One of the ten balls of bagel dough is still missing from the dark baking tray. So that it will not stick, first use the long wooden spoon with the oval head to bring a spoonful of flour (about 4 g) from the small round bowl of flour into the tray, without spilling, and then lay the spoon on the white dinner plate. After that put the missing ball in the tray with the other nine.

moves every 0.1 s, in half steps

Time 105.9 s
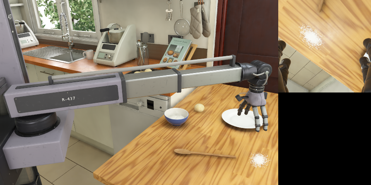C523 R622641488500600500485500599126t518426647i518574647m482574647r482426647e597579482

hold
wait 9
R497500499500506500500t500506500i500494500m500494500r500506500
R494500499500514500500t500512500i500489500m500489500r500511500
R492500498502524499500t500511500i500489500m500489500r500511500
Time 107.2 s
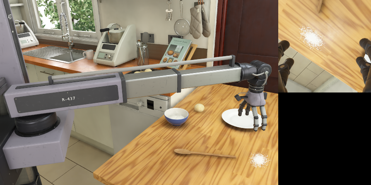C523 R621641487500600500492500600114t518435647i518565647m482565647r482435647e597579482

R490500500501532497500t500509499i500490499m500490499r500510499
R487500499501536497500t500506500i500489500m500489500r500511500
R486500500502538496500t500505500i500489500m500489500r500511500
R484500499503540493500t500505500i500488500m500488500r500512500
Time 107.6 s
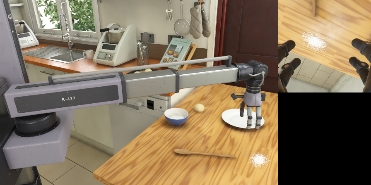C523 R619641487503600501518499598093t518443647i518552647m482552647r482448647e593579482

R484500499503540493500t500507500i500489498m500489498r500511498
R484500499503540493500t500508500i500489493m500489493r500511493
R486500500504540492500t500508500i500488487m500488487r500512487
R484498499504540492500t500509497i500488486m500488486r500512486
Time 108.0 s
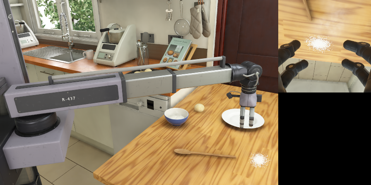C523 R616640487509600502545495589067t518453647i518536637m482536637r482464637e587579481

R484498499505538494500t500509494i500489491m500489491r500511491
R487498499505538494500t500509491i500496496m500496496r500504496
R487498499507538495500t500510488i500497499m500497499r500503499
R484498499507538495500t500511489i500497499m500497499r500503499
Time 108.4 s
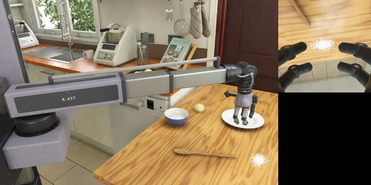C523 R613640487513599503564490576049t518465637i518529631m482529631r482471631e581579480

R484498499507540495500t500509494
R484500499506540498500t500503502i500495499m500495499r500505499
R487500499507540500500t500504502i500485494m500485494r500515494
R487500499506540501500t500497499i500500501m500500501r500500501
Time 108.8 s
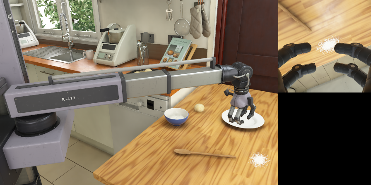C523 R610640487515599503585485551030t518473633i518519628m482519628r482481628e577579479

R486500497506538501500t500502497i500504502m500504502r500496502
R484500499506540501500t500501498
R486500500506538501500
R486500500506540501500i500501500m500501500r500499500
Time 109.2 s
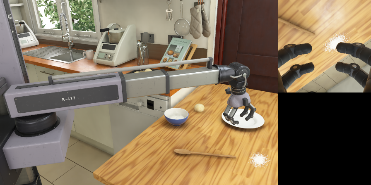C523 R607640486515599503595485525036t518474631i518526631m482526631r482474631e574579479

R487500499506540501500
R486500497507540503500
R486500497507538503500
R484500499506538501500
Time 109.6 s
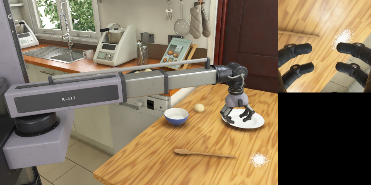C523 R604640486515599503599485496036t518474631i518526631m482526631r482474631e571579479

R486500500506538501500
R486500500506540501500
R487500499506540501500
R486500497506540501500
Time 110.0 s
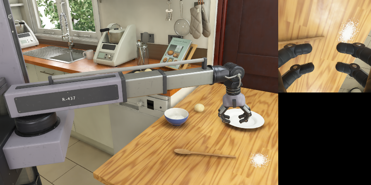C523 R601640486515599503594487469036t518474631i518526631m482526631r482474631e568579479

R486500497507540500500
R484500499507540500500
R486500500506538501500
R486500500507540503500
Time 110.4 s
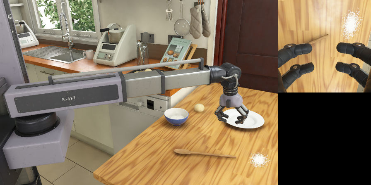C523 R599640486516599503583489446036t518474631i518526631m482526631r482474631e565579478

R487500499505540504500
R486500497505540504500
R487502499503538505500
R487502499505538507500
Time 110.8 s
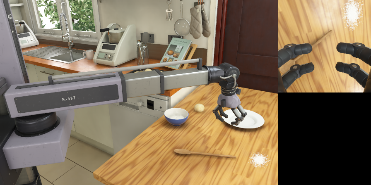C523 R596640486513599503563494422036t518474631i518526631m482526631r482474631e563579478

R487502499505538507500
R486502497503538508500
R486502497501540509500
R487502499501540509500
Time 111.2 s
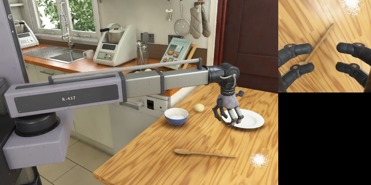C523 R593640485508600502539498408036t518474631i518526631m482526631r482474631e563579479

R488502501501540509500
R487500499501538509500
R487500499500540507500
R487500499499540506500
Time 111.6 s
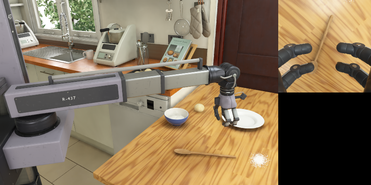C523 R590641485504600501515500401036t518474631i518526631m482526631r482474631e564579479

R486500500499540506500
R487500499501538504500
R487500499501534504500
R489500498499528503500
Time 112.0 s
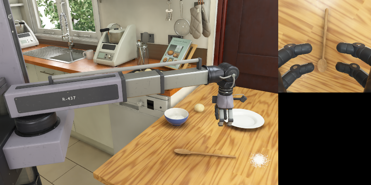C523 R588641485500600500488500401036t518474631i518526631m482526631r482474631e563579479

R493500500498520501500
R497500499500510500500
hold
hold
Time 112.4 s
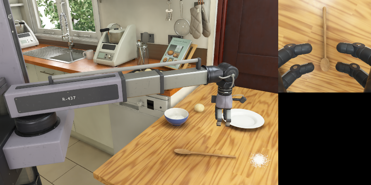C523 R587641485500600500479500402036t518474631i518526631m482526631r482474631e562579479

hold
R500502500
R500512500e500512500
R500524500e500524500
R500538500e500536500
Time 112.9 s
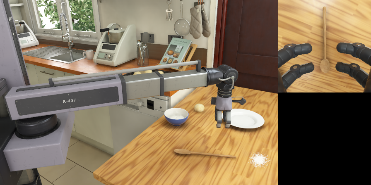C523 R587644485500600500479500402036t518474631i518526631m482526631r482474631e562581479

R500548500e500544500
R500558500e500548500
R500560500e500546500
R500562500e500548500
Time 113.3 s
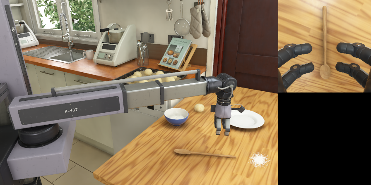C523 R586654485500600500479500402036t518474631i518526631m482526631r482474631e562591479

R500560500e500548500
R500560500e500546500
R500560500e500548500
R500562500e500546500
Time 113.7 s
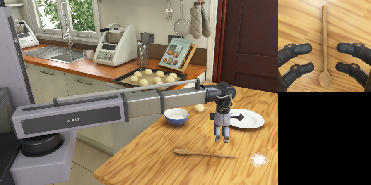C523 R586662485500600500479500402036t518474631i518526631m482526631r482474631e562601479

R500562500e500546500
R500562500e500548500
R500560500e500546500
R500562500e500546500
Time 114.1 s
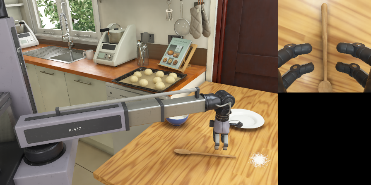C523 R586672485500600500479500402036t518474631i518526631m482526631r482474631e562611479

R500560500e500548500
R500554500e500546500
R500544500e500546500
R500530500e500530500
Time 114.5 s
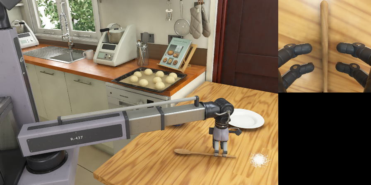C523 R586683485500600500479500402036t518474631i518526631m482526631r482474631e562621479

hold
hold
hold
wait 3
R500502500
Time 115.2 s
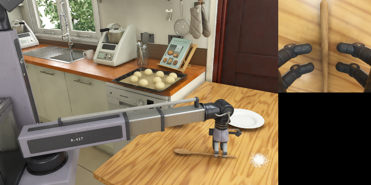C523 R586684485500600500479500402036t518474631i518526631m482526631r482474631e562622479

hold
R500504500
R500506500
R500508500
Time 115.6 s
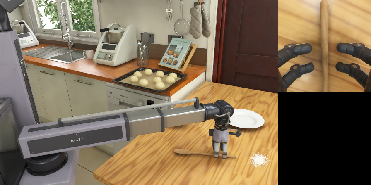C523 R586684485500600500479500402036t518474631i518526631m482526631r482474631e562623479

R500508500
R500508500
R500508500
R500510500
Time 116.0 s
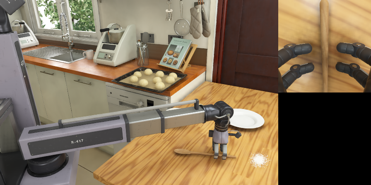C523 R586686485500600500479500402036t518474631i518526631m482526631r482474631e562625479

R500510500
R500510500
R500510500
R500510500
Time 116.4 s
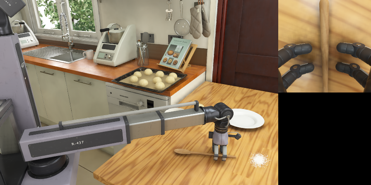C523 R586688485500600500479500402036t518474631i518526631m482526631r482474631e562627479

R500510500
R500510500
R500510500
R500498500e500498500
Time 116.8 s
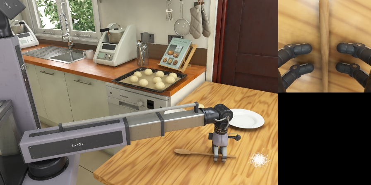C523 R586690485500600500479500402036t518474630i518526629m482526629r482474629e562629479

hold
hold
hold
hold
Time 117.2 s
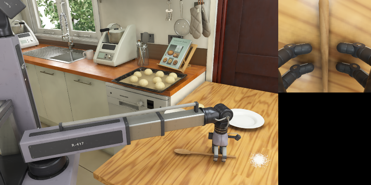C523 R586689485500600500479500402036t518474631i518526631m482526631r482474631e562628479

R501500502t500505500i500495500m500495500r500505500
R502500503
Rt500505500i500495500m500495500r500505500
Ri500495500m500495500r500505500
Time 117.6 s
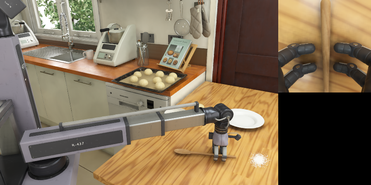C523 R587689485500600500479500402026t518479631i518521631m482521631r482479631e562628479

Ri500495500m500495500r500505500
Rt500502500i500495500m500495500r500505500
Rt500503500i500495500m500495500r500505500
Rt500504500i500495500m500495500r500505500
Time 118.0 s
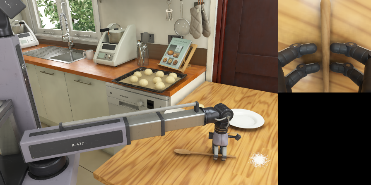C523 R587689485500600500479500402018t518482631i518515631m482515631r482485631e562628479

Rt500504500i500495500m500495500r500505500
Rt500504500i500495500m500495500r500505500
Rt500504500i500495500m500495500r500501500
Rt500504500i500500499m500500499
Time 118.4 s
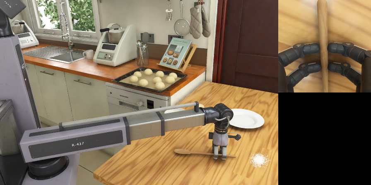C523 R587689485500600500479500402009t518487631i518512631m482512631r482487631e562628479

Rt500501499i500496498m500496498r500505498
Rt500506495i500488493m500488493r500513493
Rt500510492i500481488m500481488r500519488
Rt500512492i500480487m500480486r500521486
Rm500481487
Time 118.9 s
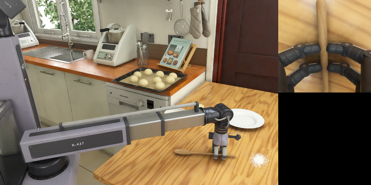C523 R587689485500600500479500402006t518488629i518510630m482510630r482489630e562628479

Ri500482488r500520487
Rm500481488
R498494501
R500482500e500482500
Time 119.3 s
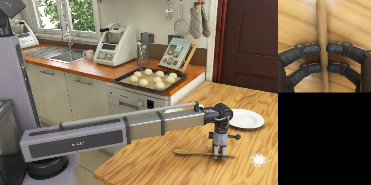C523 R587689485500600500479500402006t518488629i518510630m482510630r482489630e562628479

R500468500e500468500
R500454500e500458500
R500444500e500454500
R500438500e500452500
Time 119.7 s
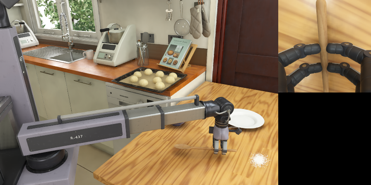C523 R587680485500600500479500402006t518488629i518510630m482510630r482489630e562620480

R500440500e500452500
R500440500e500454500
R500438500e500452500
R500440500e500454500
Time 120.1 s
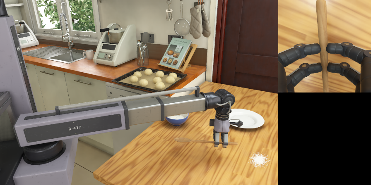C523 R587670485500600500479500402006t518488629i518510630m482510630r482489630e562610479

R500440500e500454500
R500440500e500454500
R500438500e500454500
R500440500e500452500
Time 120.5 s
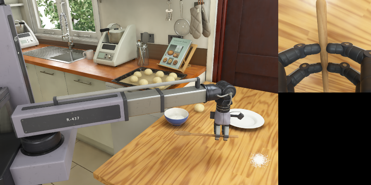C523 R587661485500600500479500402006t518488629i518510630m482510630r482489630e562600479

R500440500e500452500
R500446500e500454500
R500456500e500456500
R500472500e500472500
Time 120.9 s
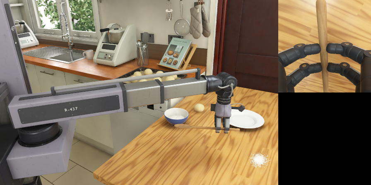C523 R587651485500600500479500402006t518488629i518510630m482510630r482489630e562590480

hold
hold
hold
hold
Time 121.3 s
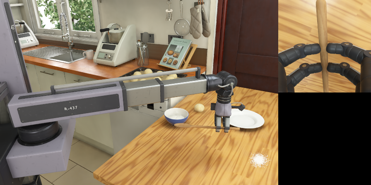C523 R587650485500600500479500402006t518488629i518510630m482510630r482489630e562589480

R496500515501496497500
R494500533504490495500
R490498560508480490500
R487498580510474486500
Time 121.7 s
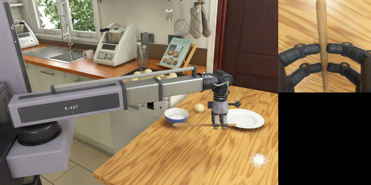C523 R585650494505600504489504401006t518488629i518510630m482510630r482489630e559589484

R484496593511470480500
R482494600512468479500
R483492602512466479500
R482490605512466479500
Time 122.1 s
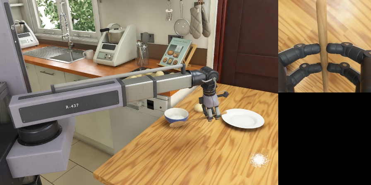C523 R582649514517598514513512401006t518488629i518510630m482510630r482489630e550589496

R483488606512468479500
R482486605512468479500
R482484605511468478500
R483482606511470478500
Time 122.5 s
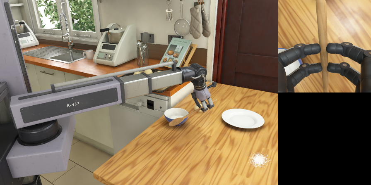C523 R579646536527593526537515408006t518488629i518510630m482510630r482489630e541589508

R483478606513470477500
R483476606513470477500
R482474607513470477500
R483474609511472478500
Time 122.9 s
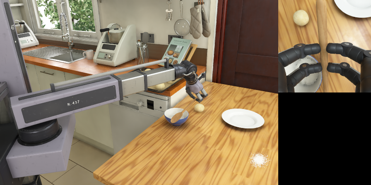C523 R576641559535585540557514419006t518488629i518510630m482510630r482489630e534589520

R484472608510474476500
R483470609512474475500
R482468605512476475500
R482468605512478475500
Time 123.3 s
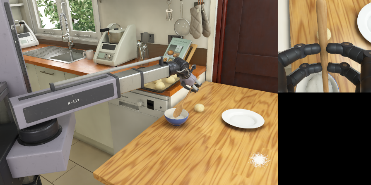C523 R573635579540576551571509430006t518488629i518510630m482510630r482489630e528589533

R484468601510478476500
R487470594510480479500
R489474576509484482500
R493480553506490488500
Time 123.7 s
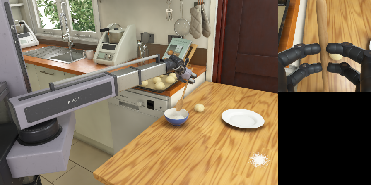C523 R570629599544565562581501441006t518488629i518510630m482510630r482489630e524589544

R494490526503496493500
R498496508
R500498500502500499500
hold
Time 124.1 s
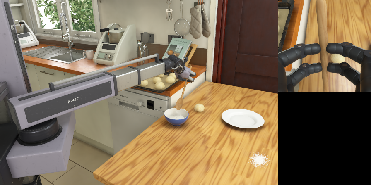C523 R570628601545563563582500442006t518488629i518510630m482510630r482489630e523589547

Rt500511494i500482489r500520486
R500502500
R500510500e502510499
R500526500e502526499
R500544500e503540501
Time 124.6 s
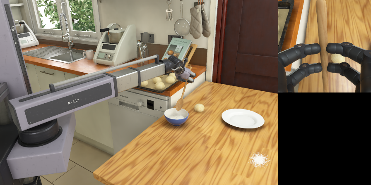C523 R570630601545563563582500442006t518488630i518510630m482510630r482489630e523591546

R500558500e504548502
R500560500e505548504
R500556500e504546502
R499548498502500499500e499546498
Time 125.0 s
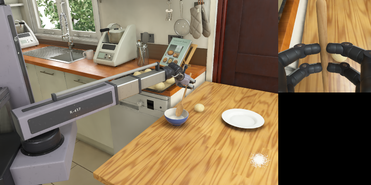C523 R570641601544564562582500442006t518488630i518510630m482510630r482489630e524601547

R500532500e498536497
hold
hold
hold
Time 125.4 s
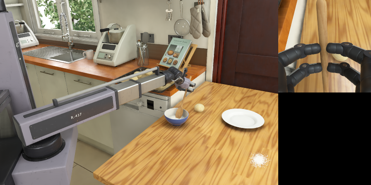C523 R570645601545564563582500442006t518488630i518510630m482510630r482489630e523606547

hold
hold
hold
hold
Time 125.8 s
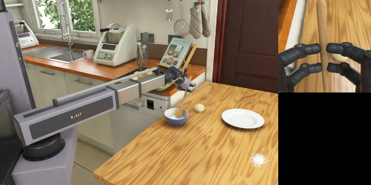C523 R570645601544564563582500442006t518488630i518510630m482510630r482489630e523606547

hold
hold
hold
hold
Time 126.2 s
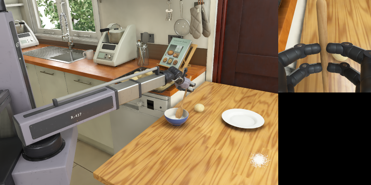C523 R570645601544564563582500442006t518488630i518510630m482510630r482489630e523606547

hold
hold
hold
hold
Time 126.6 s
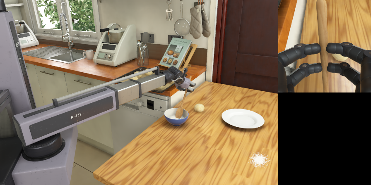C523 R570645601544564563582500442006t518488630i518510630m482510630r482489630e523606547

R498508497495498503500
R495520496490498507500
R495532496482500512500
R495540496477500516500
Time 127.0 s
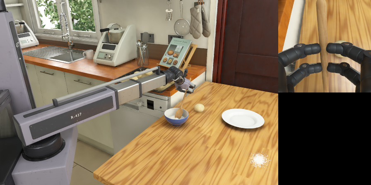C523 R569648601541570559582500443006t518488630i518510630m482510630r482489630e525606548

R496544498474500518500
R497540499474500518500
R499538503474500518500
R502536503474500518500
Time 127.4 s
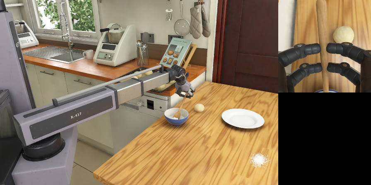C523 R568657600531584545582500443006t518488630i518510630m482510630r482489630e530606556

R505532507474500518500
R506530508474500518500
R507526510472500519500
R507522510472500519500
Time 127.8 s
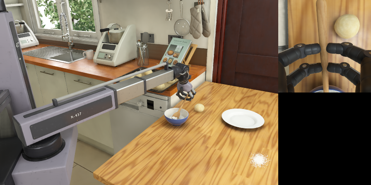C523 R569663601520594529582500443006t518488630i518510630m482510630r482489630e538606567

R508518512474500518500
R508514512475500517500
R507510510480500514500
R505506507485500510500
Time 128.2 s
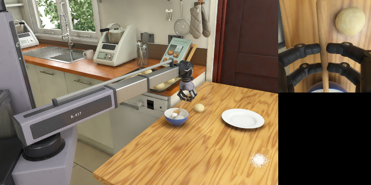C523 R570666603509599512582500443006t518488630i518510630m482510630r482489630e546606578

R502502503490500507500
hold
hold
hold
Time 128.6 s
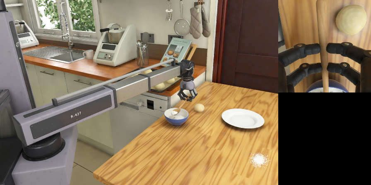C523 R571667603506599508582500443006t518488630i518510630m482510630r482489630e549605581

hold
R500496500
R500484500e499484498
R500468500e499470498
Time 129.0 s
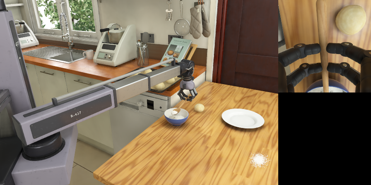C523 R571666603506599508582500443006t518488630i518510630m482510630r482489630e549604581

R500454500e499458498
R500444500e498452497
R500438500e497452495
R500438500e498454497
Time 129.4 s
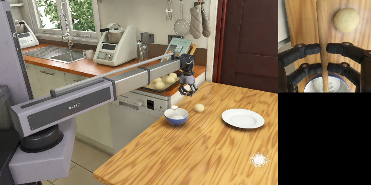C523 R571656603506599509582500443006t518488630i518510630m482510630r482489630e548595581

R500440500e499454498
R500440500e499454498
R500440500e499454498
R498440501e499452498
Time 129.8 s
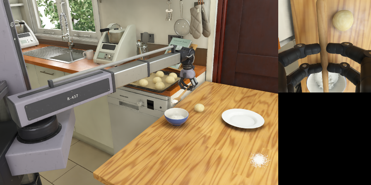C523 R571646603506599509582500443006t518488630i518510630m482510630r482489630e548585581

R498442501e499454498
R500440500e499454498
R500444500e499452498
R500452500t500511493i500481487r500520487e500452500
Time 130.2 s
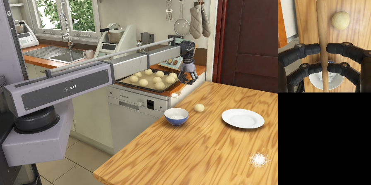C523 R571637603506599509582500443006t518488630i518510630m482510630r482489630e548575581

R500470500e500470500
hold
hold
hold
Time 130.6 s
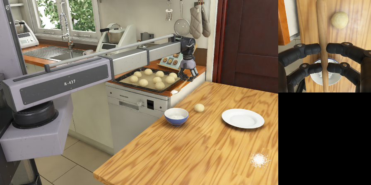C523 R571632603506599508582500443006t518488630i518510630m482510630r482489630e548571581

hold
R491500511500496500500
R481500525502492499500
R467500544500486500500
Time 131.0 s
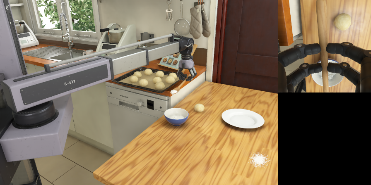C523 R568632606506599509584500446006t518488630i518510630m482510630r482489630e547571583

R458500558500482500500
R445500575500476500500
R436500580501474502500
R430500585501470502500
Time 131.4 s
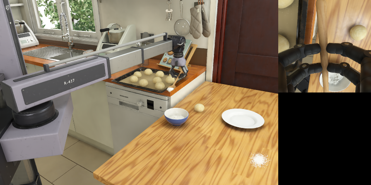C523 R556632622504599510592500461006t518488630i518510630m482510630r482489630e538571595

R431500579500472500500
R430500578500472500500
R425500578500470500500
R426500575500470500500
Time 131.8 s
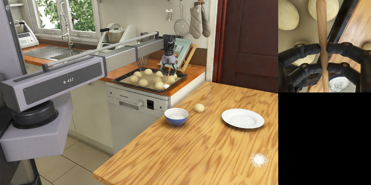C523 R542632638502599511598500481006t518488630i518510630m482510630r482489630e527571609

R423500575501468502500
R420500574501468502500
R420500570500468500500
R417500569500468500500
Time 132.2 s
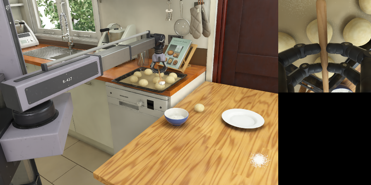C523 R525632653500599511600500504006t518488630i518510630m482510630r482489630e514571623

R416500568500468500500
R416500565501466502500
R414500562501464502500
R412500558500464500500
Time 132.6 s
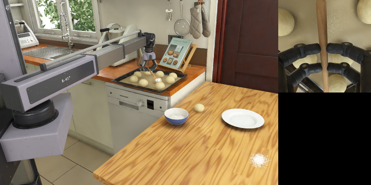C523 R508632666497599511596500528006t518488630i518510630m482510630r482489630e500571636

R409500558500464500500
R409500555500462500500
R410500552500460500500
R412500546500460500500
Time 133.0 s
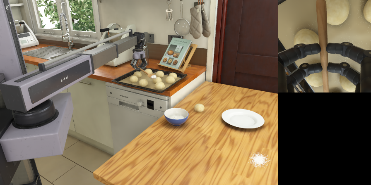C523 R489632677494599509585500553006t518488630i518510630m482510630r482489630e485571647

R413500543498462501500
R420500538498462501500
R422500534500462500500
R426500529501462502500
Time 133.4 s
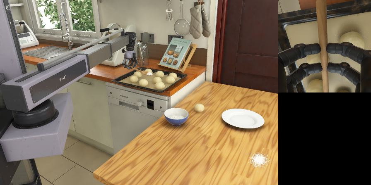C523 R474632684492599507570500572006t518488630i518510630m482510630r482489630e471571656

R429500527501462502500
R433500527500460500500
R440500526501462502500
R455498533504474509500
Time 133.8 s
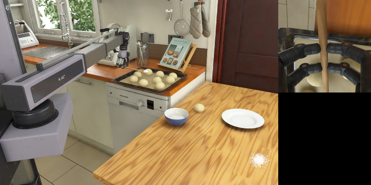C523 R459632690489599505545500589006t518488630i518510630m482510630r482489630e460571662

R472496544507486514500
R487494548508496519500
R492492545508500519500
R500488532510500522500
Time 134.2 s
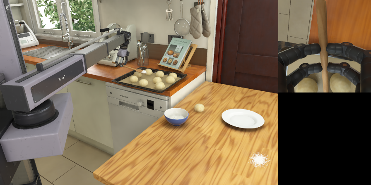C523 R455631700477597510542501591006t518488630i518510630m482510630r482489630e462571669

R508482519511500524500
R518476502515500529500
R524470493515500533500
R533464485516500537500
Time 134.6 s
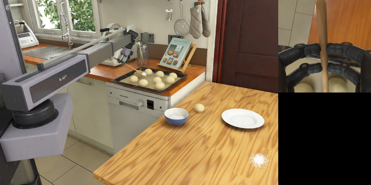C523 R459625700457588519542500591006t518488630i518510630m482510630r482489630e474571666

R536458482516500537500
R540454480518500536500
R542448480517500535500
R547444480516500537500
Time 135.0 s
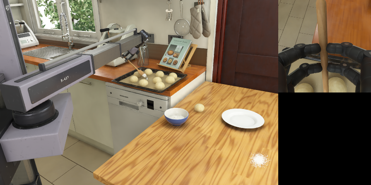C523 R466615697437572529542500591006t518488630i518510630m482510630r482489630e493571657

R550442478515500536500
R547442477515500533500
R541448479513500530500
R531460486510500522500
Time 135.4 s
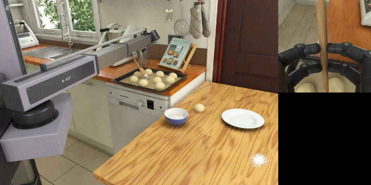C523 R474605693424555535542500591006t518488630i518510630m482510630r482489630e509571649

R525470490506500515500
R514484495503500508500
hold
hold
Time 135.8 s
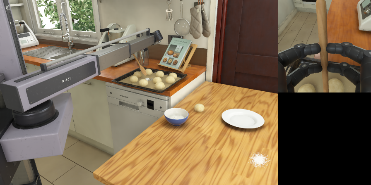C523 R477601692420548536542500591006t518488630i518510630m482510630r482489630e514571647

R500500500500500500500
hold
R497504499501500497500
R488514504497500492500
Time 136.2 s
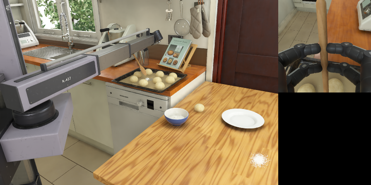C523 R477601692421549536542500591006t518488630i518510630m482510630r482489630e514571647

R477528509494500485500
R467542515489500476500
R460554520487500470500
R456560521485500467500
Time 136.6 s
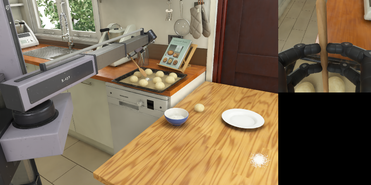C523 R471609694428562533542500591006t518488630i518510630m482510630r482489630e504571652

R458560520484500463500
R461556517484500463500
R464552518484502463500
R467548515482500464500
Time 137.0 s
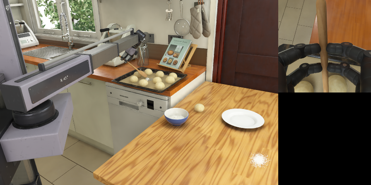C523 R463622698449583524542500591006t518488630i518510630m482510630r482489630e487571659

R472542512482500464500
R480536509484500463500
R488530501487500463500
R511524485488498465500
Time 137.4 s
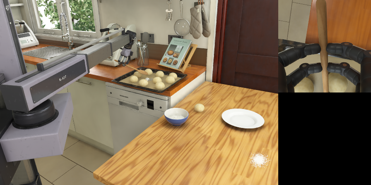C523 R460630699472595514542499591006t518488630i518510630m482510630r482489630e471571666

R536516463493498468500
R562508442504498478500
R579500428516498484500
R589496422523498484500
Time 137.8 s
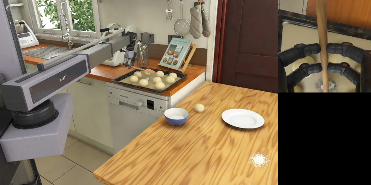C523 R474631687486597518539488591006t518488630i518510630m482510630r482489630e473571655

R583492423525498483500
R582488424526500482500
R583484426526500482500
R584482425525500480500
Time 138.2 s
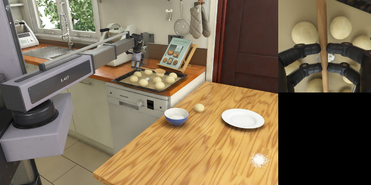C523 R491628672498593536536467587006t518488630i518510630m482510630r482489630e481571630

R584484425521500478500
R583486426515498480500
R584490428510498483500
R585494427503498486500
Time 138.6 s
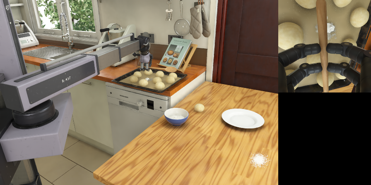C523 R507626659508589545530455584006t518488630i518510630m482510630r482489630e489571610

R587500425498498487500
R585502427495498489500
R587502425495498489500
R585502427493496490500
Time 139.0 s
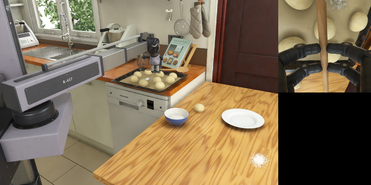C523 R527626642516589543525454585006t518488630i518510630m482510630r482489630e501571596

R585502427493496490500
R587502428494498492500
R585500427494498492500
R584500428493498490500
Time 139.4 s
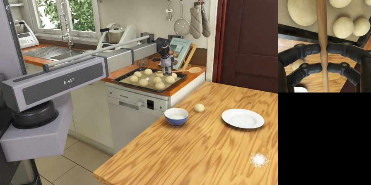C523 R542626629519589540521456587006t518488630i518510630m482510630r482489630e515571584

R584502428493498490500
R587502428493498490500
R588502427492496491500
R587502425490496492500
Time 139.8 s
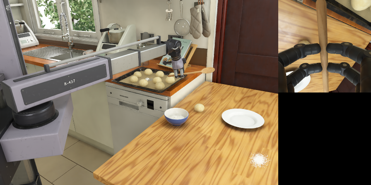C523 R562627612524590536515460590006t518488630i518510630m482510630r482489630e527571573

R587506425488496496500
R587512428486496500500
R586516431480496506500
R588518430476496511500
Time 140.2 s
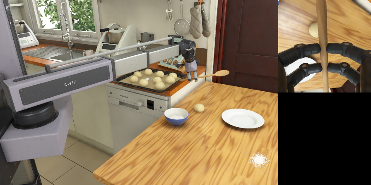C523 R580629597521594526513471595006t518488630i518510630m482510630r482489630e544571565

R588516430475494517500
R586516431476494519500
R589512429476494521500
R590508430479494522500
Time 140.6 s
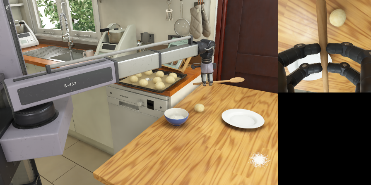C523 R597632582507599511512489599006t518488630i518510630m482510630r482489630e569571561

R589504429480494521500
R585502429484494516500
R576500438488494511500
R558500453495494506500
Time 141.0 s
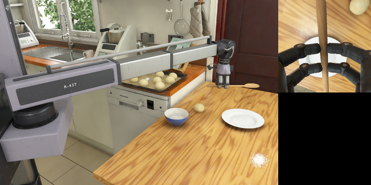C523 R612633569497600502508498600006t518488630i518510630m482510630r482489630e592571555

R539500468497496502500
R517500486
R505500494
hold
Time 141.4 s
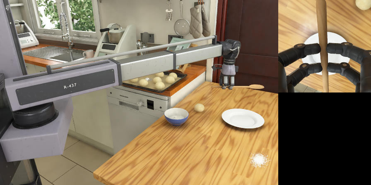C523 R617633565496600500507500600006t518488630i518510630m482510630r482489630e598571552

R500500500
hold
R500508500e500508500
R500518500e500518500
R500530500e502532499
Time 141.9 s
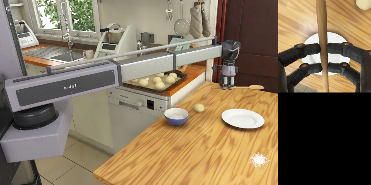C523 R617634565496600500507500600006t518488630i518510630m482510630r482489630e598573552

R501542502e500538500
R500552500e500546500
R500560500e500548500
R500560500e500546500
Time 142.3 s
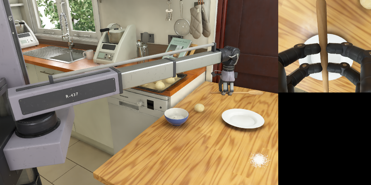C523 R617643565496600500507500600006t518488630i518510630m482510630r482489630e598582553

R500562500e500548500
R500560500e500546500
R500558500e500546500
R500560500e500546500
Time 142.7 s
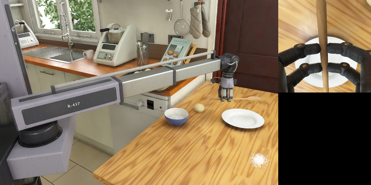C523 R617653565496600500507500600006t518488630i518510630m482510630r482489630e597592553

R500560500e500546500
R500558500e500546500
R500560500e500546500
R500560500e500546500
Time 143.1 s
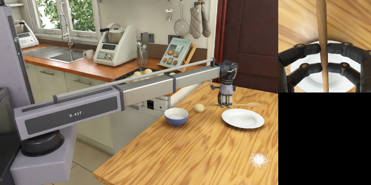C523 R617663565496600500507500600006t518488630i518510630m482510630r482489630e597602553

R500560500e500546500
R500558500e500546500
R500560500e500548500
R500560500e500546500
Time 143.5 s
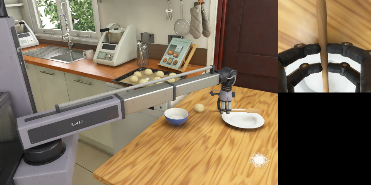C523 R617673565496600500507500600006t518488630i518510630m482510630r482489630e597612553

R500556500e502546499
R500546500e502546499
R500532500e502534499
R500516500t500511492i500482488e502516499
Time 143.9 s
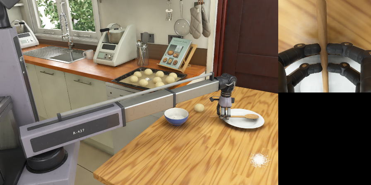C523 R617682565496600500507500600006t518488630i518510630m482510630r482489630e598621553

hold
hold
Rt500510494i500484490m500484490r500517490
Rt500504498i500493497m500493497r500508497
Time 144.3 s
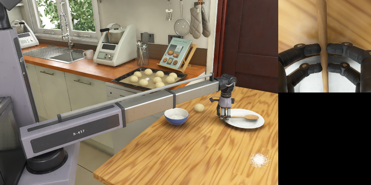C523 R617683565496600500507500600006t518488629i518510630m482510630r482489630e598621553

Rt500499500i500499500m500499500r500501500
Ri500501500m500501500r500499500
Rt500499499i500501499m500501499
Rt500498499i500502499m500502499r500499498
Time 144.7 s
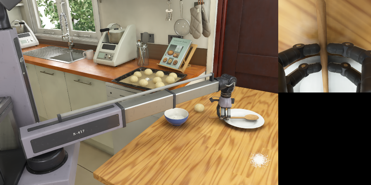C523 R617682565496600500507500600009t518486629i518511630m482512630r482487631e598621553

Rt500495500i500505500m500505500r500496499
Rt500493501i500510500m500509500r500491499
Rr500492500
Ri500506500m500505500
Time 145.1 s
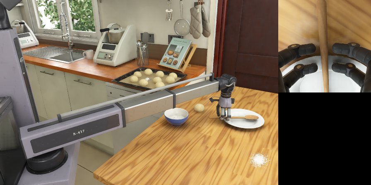C523 R617683565496600500507500600025t518479630i518520630m482520630r482479630e598621553

Rr500498501
Ri500501501
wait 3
R500492500e502492499
R500476500e502476499
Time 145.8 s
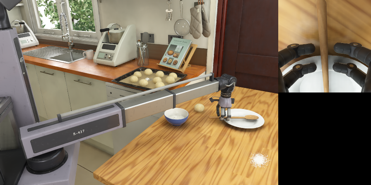C523 R617682565496600500507500600027t518479630i518522631m482521630r482478631e598621553

R500458500e502462499
R500450500e502454499
R500450500e502452499
R500460500e500460500
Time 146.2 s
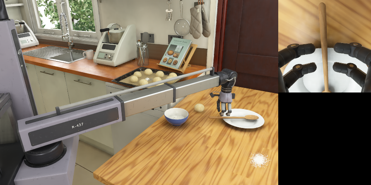C523 R617673565496600500507500600027t518479630i518522631m482521630r482478631e598612553

R500478500e500478500
hold
hold
hold
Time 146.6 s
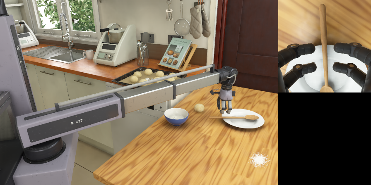C523 R617670565496600500507500600027t518479630i518522631m482521630r482478631e598609553

hold
Rt500499502i500501501m500502502r500499501
Rt500490509i500510508m500510509r500491508
Rt500477515i500528516m500528516r500472516
Rt500460515i500542515m500543515r500458515
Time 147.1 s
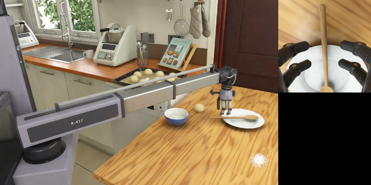C523 R617670565496600500507500600062t518462643i518540644m482539644r482460644e598609553

Rt500459507i500537507m500538507r500463507
Ri500526500m500526500r500474500
Rt500487498
hold
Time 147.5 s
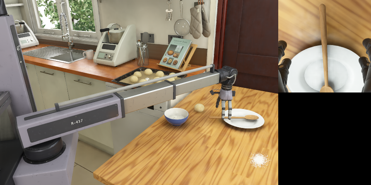C523 R617670565496600500507500600126t518427647i518574647m482573647r482427647e598609553

hold
R492500510499498496500t500509500i500495500m500496500r500505500
R483500524500496490500t500514500i500490500m500490500r500510500
R468500542500492483500i500489500m500489500r500511500
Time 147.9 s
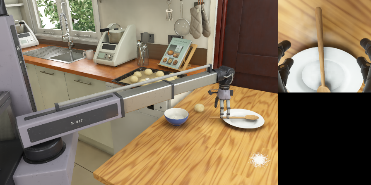C523 R615670568500600500505500600113t518437647i518566647m482566647r482434647e595609554

R460498554501488477500t500508499i500490499m500490499r500511499
R452496565501484473500t500505500i500489500m500489500r500511500
R450492568501484470500t500504500i500496500m500496500r500504500
R451488570503484469500t500504500i500495500m500495500r500505500
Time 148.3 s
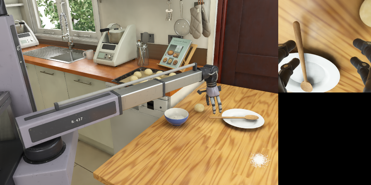C523 R606669581519598502494499600096t518444647i518556647m482556647r482444647e577609564

R449484571505482468500t500497500i500495500m500495500r500505500
R449482571505482468500t500505501i500482500m500482500r500518500
R448478570504482471500t500501500i500499500m500499500r500501500
R451478566504482471500t500506500i500495500m500495500r500505500
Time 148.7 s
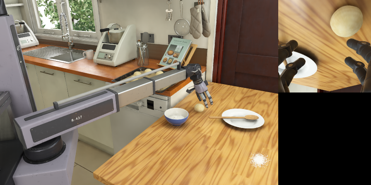C523 R596665596539592508481499598084t518447647i518547647m482547647r482453647e556609573

R454476561505482472500t500500499i500508500m500508500r500492500
R467480547505486479500
R478484532504490488500
R490492517501496494500
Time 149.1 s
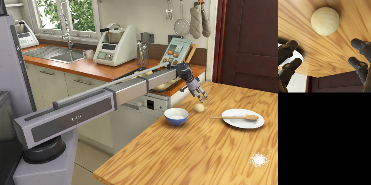C523 R590661605550585515472500596090t518447646i518553647m482553647r482448647e542609578

R496496505501498497500
hold
hold
R500502500
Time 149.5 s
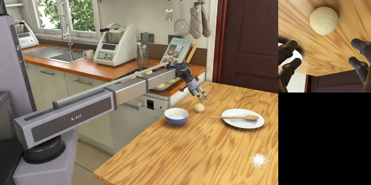C523 R590661605550585515472500596090t518447646i518553647m482553647r482447647e541609579

R500510500e500510500
R500526500e500526500
R500542500e501540502
R500556500e504548502
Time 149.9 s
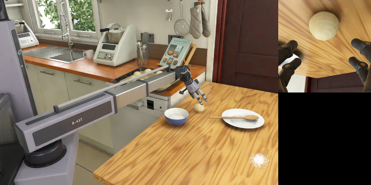C523 R590667605550585515472500596090t518447646i518553647m482553647r482447647e541613579

R500562500e508548504
R500558500e506546501
R500556500e503546501
R500552500e500546500
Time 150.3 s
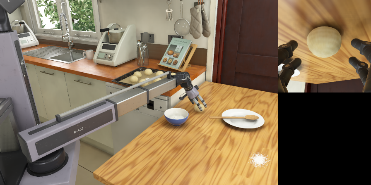C523 R590678605549586515472500596090t518447646i518553647m482553647r482447647e542624579

R500544500e494546499
R500530500e494534499
hold
hold
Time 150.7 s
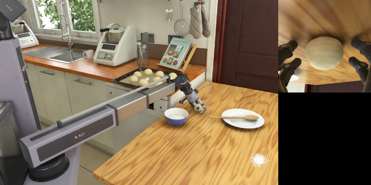C523 R590683605550585515472500596090t518447646i518553647m482553647r482447647e541630578

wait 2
Rt500503501
Rt500510501i500495500m500495500r500505500
Rt500515500i500489499m500490499r500511499
Rt500510500i500489500m500489500
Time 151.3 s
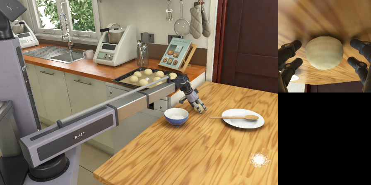C523 R590682605550585515472500596077t518456647i518549647m482549647r482452647e541630578

Ri500489500m500489500r500511500
Rt500501500i500488500m500488500r500512500
Rt500502500i500488500m500488500r500512501
Rt500508500i500494500m500494500r500505500
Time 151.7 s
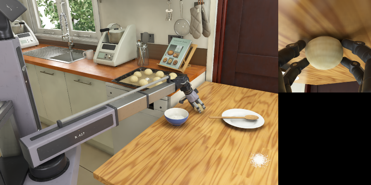C523 R590682605550585515472500596058t518461647i518535647m482535647r482465647e541630579

Rt500506500i500495500m500495500r500505500
Rt500505500i500495500m500496500r500505500
Ri500499500m500499500r500501500
Rt500505499i500494499m500494499r500506499
Rt500509498i500488497m500488497r500512497
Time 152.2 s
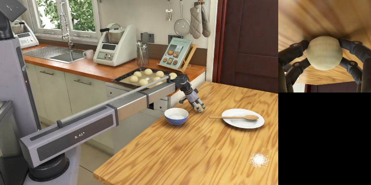C523 R590682605550585515472500596050t518467647i518533647m482532647r482468647e541630579

Rt500511497i500484496m500484496r500516496
Rt500510498i500486497m500486497r500514497
Rt500509498i500488497m500488497r500512497
Rt500506500i500493499m500493499r500508499
Rt500504500i500495500m500495500r500505500
Rt500503500i500497500m500497500r500503500
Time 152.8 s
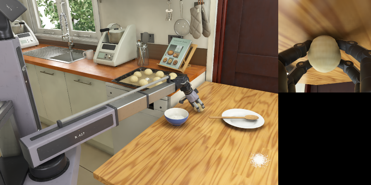C523 R590682605550585515472500596035t519474646i518525646m482524646r482475646e541630578

Rt500502500i500498500m500498500r500503500
R500496500r500503500
R500488500t500502500i500498500m500498500r500502500e500488500
R500476500i500498500m500498500e500478500
R500466500e500466500
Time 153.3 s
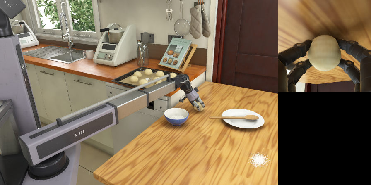C523 R590680605550585515472500596037t519473647i518526647m482525647r482474647e541628578

R500454500e497458499
R500444500r500502499e494454499
R500438500e491452497
R500440500e493452497
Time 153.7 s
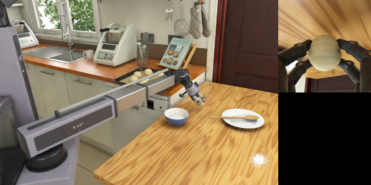C523 R590669605552584515472500596037t519474647i518526647m482526647r482474647e540619578

R500442500t500502499e497452499
R500444500e497454499
R500444500i500498500e497452499
R500444500e497454499
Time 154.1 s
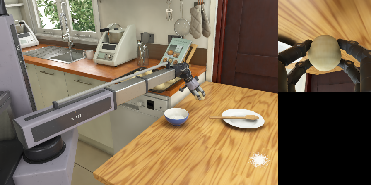C523 R590659605552584515472500596037t519474646i518526647m482526647r482474647e540609578

R500442500e497452499
R500442500m500498499e497452499
R499444498t500501500e497454499
R500442500e497454499
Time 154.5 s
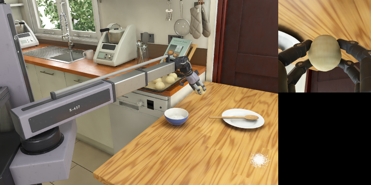C523 R590650605552584515472500596037t519474646i518527647m482526647r482474647e540599578

R500444500m500498500e497452499
R500444500e498452501
R500444500e497452499
R500446500e499454498
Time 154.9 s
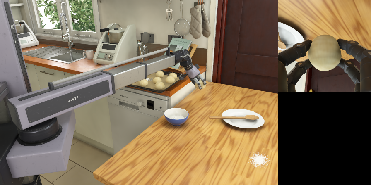C523 R590639605552584515472500596037t519473647i518526647m482526647r482474647e540589578

R500452500e503454501
R499462498e506460501
R500476500e503474501
hold
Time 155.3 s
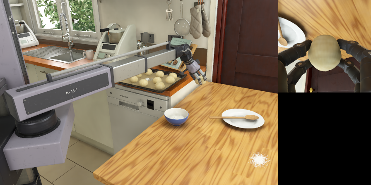C523 R590632605550585515472500596037t519473647i518526647m482526647r482474647e541580578

hold
hold
hold
R485500510500496500500
R471502525498488501500
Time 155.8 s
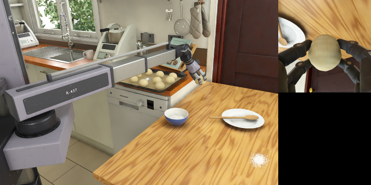C523 R589633606550585515471500596037t519473647i518526647m482526647r482474647e541580579

R447502544499480503500i500498499
R433504558498472504500
R422504566498468504500
R420504570498466504500
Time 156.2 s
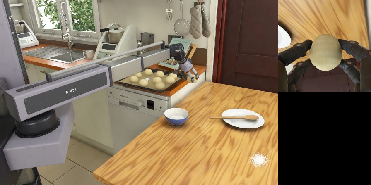C523 R577633616545586522455501589037t519473647i518526647m482526647r482474647e532580584

R415502573499466503500
R416502572499466503500
R416502572501466502500
R418502571501466502500
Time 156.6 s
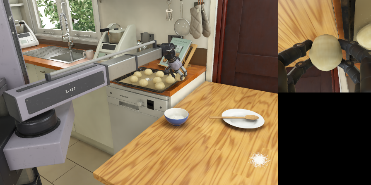C523 R560634632537587532435500576037t519473647i518526647m482526647r482474647e521580593

R415500573501464502500
R416498575501464502500
R418498571501466502500
R418498571503466501500
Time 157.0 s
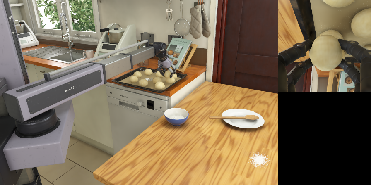C523 R542634647528587540418499557037t519473647i518526647m482526647r482474647e511580602

R416498572502466499500
R417498574503466498500
R416496572504464499500
R418496571504466499500
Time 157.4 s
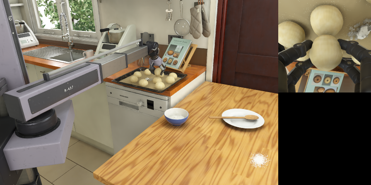C523 R525634662518586547407500536037t519473647i518526647m482526647r482474647e501581612

R420494570504468499500
R426494565504470499500
R440494551504476499500
R461494534502484499500
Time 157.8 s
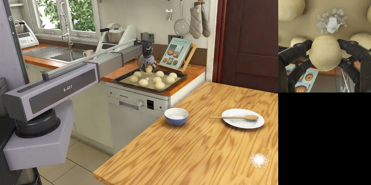C523 R510633675508585553401500516037t519474647i518526647m482525647r482474647e493581621

R478496518502492499500
hold
R500500500
hold
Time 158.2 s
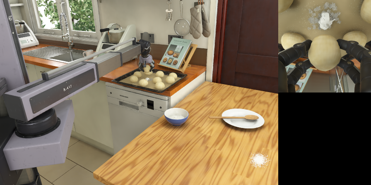C523 R507632678507584553401500513037t519474647i518526647m482525647r482474647e491580623

hold
hold
R500504500
R500518500e502518499
R500536500e502534499
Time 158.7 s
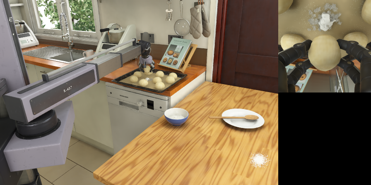C523 R507634678507584553401500513037t519474647i518526647m482525647r482474647e491582623

R500550500e501546502
R500556500e502548503
R499556498e502548503
R499550498e502546499
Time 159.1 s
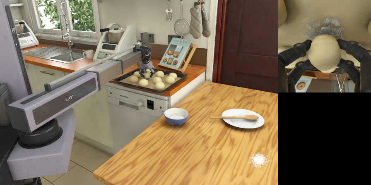C523 R507645678507585553401500513037t519474647i518526647m482525647r482474647e491591623

R500536500e501540494
R500518500e501520497
hold
hold
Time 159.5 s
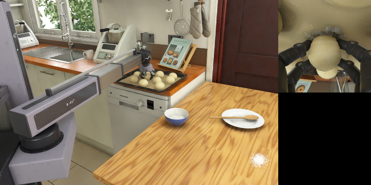C523 R507648678507584554401500513037t519474647i518526647m482525647r482474646e491597623

hold
hold
Rt500499500i500501500m500501500r500499500
Rt500492500i500508500m500509500r500491500
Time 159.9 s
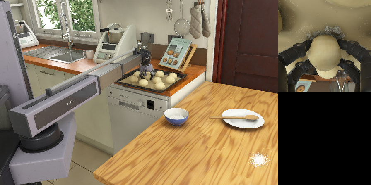C523 R507648678507584553401500513039t519473647i518527647m482526647r482474647e491596623

Rt500484500i500516500m500517500r500483500
Rt500484500i500517500m500517500r500483500
hold
hold
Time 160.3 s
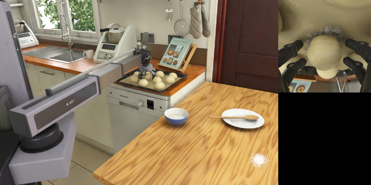C523 R507648678507584553401500513072t519456647i518544647m482543647r482457647e491596623

hold
hold
hold
hold
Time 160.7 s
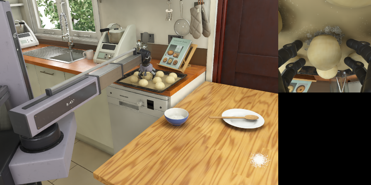C523 R507648678507584553401500513073t519455647i518545647m482544647r482456647e491596623

R500490500e503490501
R500472500e503472501
R500454500e502458499
R500444500e501452494
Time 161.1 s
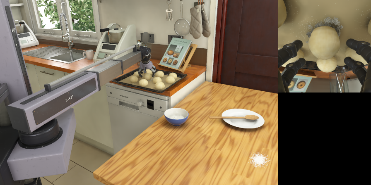C523 R507642678507584554401500513073t519455647i518545647m482544647r482456647e491592623

R500440500e500452493
R500442500e501454494
R500450500e503454501
R500464500e503460508
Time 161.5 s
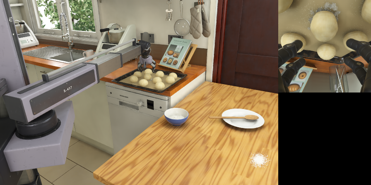C523 R507632678507584554401500513073t519455647i518545647m482544647r482456647e491582622

hold
hold
hold
hold
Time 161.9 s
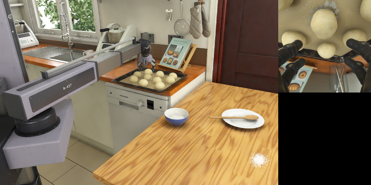C523 R507631678507584553401500513073t519455647i518545647m482544647r482456647e491579623

hold
R490500482t500496500i500503500m500504500r500496500
R480500460t500491500i500509500m500509500r500491500
R465498432t500486500i500514500m500514500r500486500
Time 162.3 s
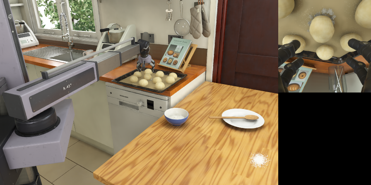C523 R504631673507584553401500513085t519449647i518550647m482550647r482450647e489579619

R455500414t500483500i500517500m500517500r500483500
R451500405t500482500i500518500m500518500r500482500
R454500408t500485499i500516499m500516499r500484499
R463500426
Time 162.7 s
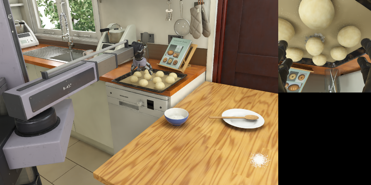C523 R496631656507584554401500513125t519429647i518570647m482570647r482430647e480579601

R473500446i500504500r500496500
R483502473t500499500
hold
hold
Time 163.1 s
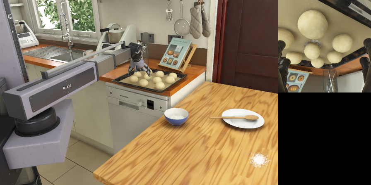C523 R492631649507584553401500513126t519426646i518574647m482574646r482426647e476579594

hold
hold
hold
hold
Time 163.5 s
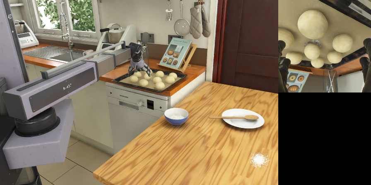C523 R492631649507584553401500513126t519426646i518574647m482574646r482426647e476579594

hold
hold
hold
hold
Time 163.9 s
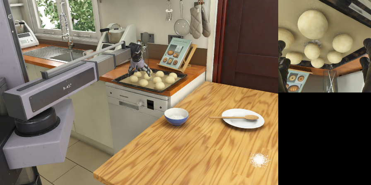C523 R492631649507584553401500513126t519426646i518574647m482574646r482426647e476579594

hold
hold
hold
hold
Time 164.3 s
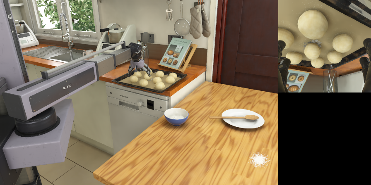C523 R492631649507584553401500513126t519426646i518574647m482574646r482426647e476579594

hold
hold
hold
hold
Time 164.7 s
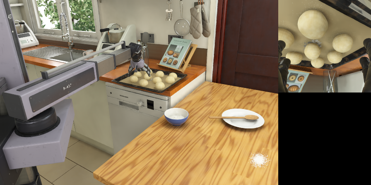C523 R492631649507584553401500513126t519426646i518574647m482574646r482426647e476579594

hold
hold
hold
hold
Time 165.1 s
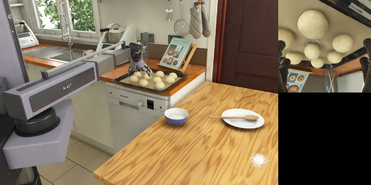C523 R492631649507584553401500513126t519426646i518574647m482574646r482426647e476579594

hold
hold
hold
hold
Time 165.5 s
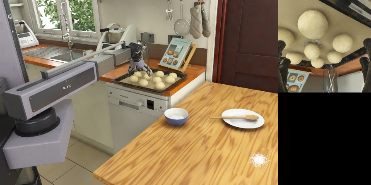C523 R492631649507584553401500513126t519426646i518574647m482574646r482426647e476579594

hold
hold
hold
hold
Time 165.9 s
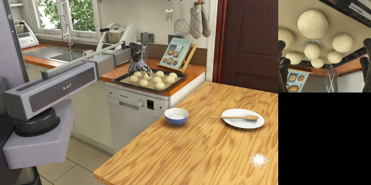C523 R492631649507584553401500513126t519426646i518574647m482574646r482426647e476579594

hold
hold
hold
hold
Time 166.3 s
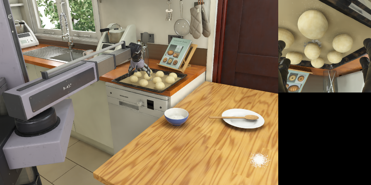C523 R492631649507584553401500513126t519426646i518574647m482574646r482426647e476579594

hold
hold
hold
hold
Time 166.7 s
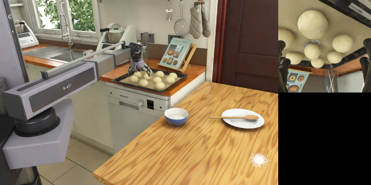C523 R492631649507584553401500513126t519426646i518574647m482574646r482426647e476579594

hold
hold
hold
hold
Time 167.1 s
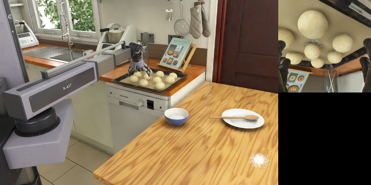C523 R492631649507584553401500513126t519426646i518574647m482574646r482426647e476579594

done
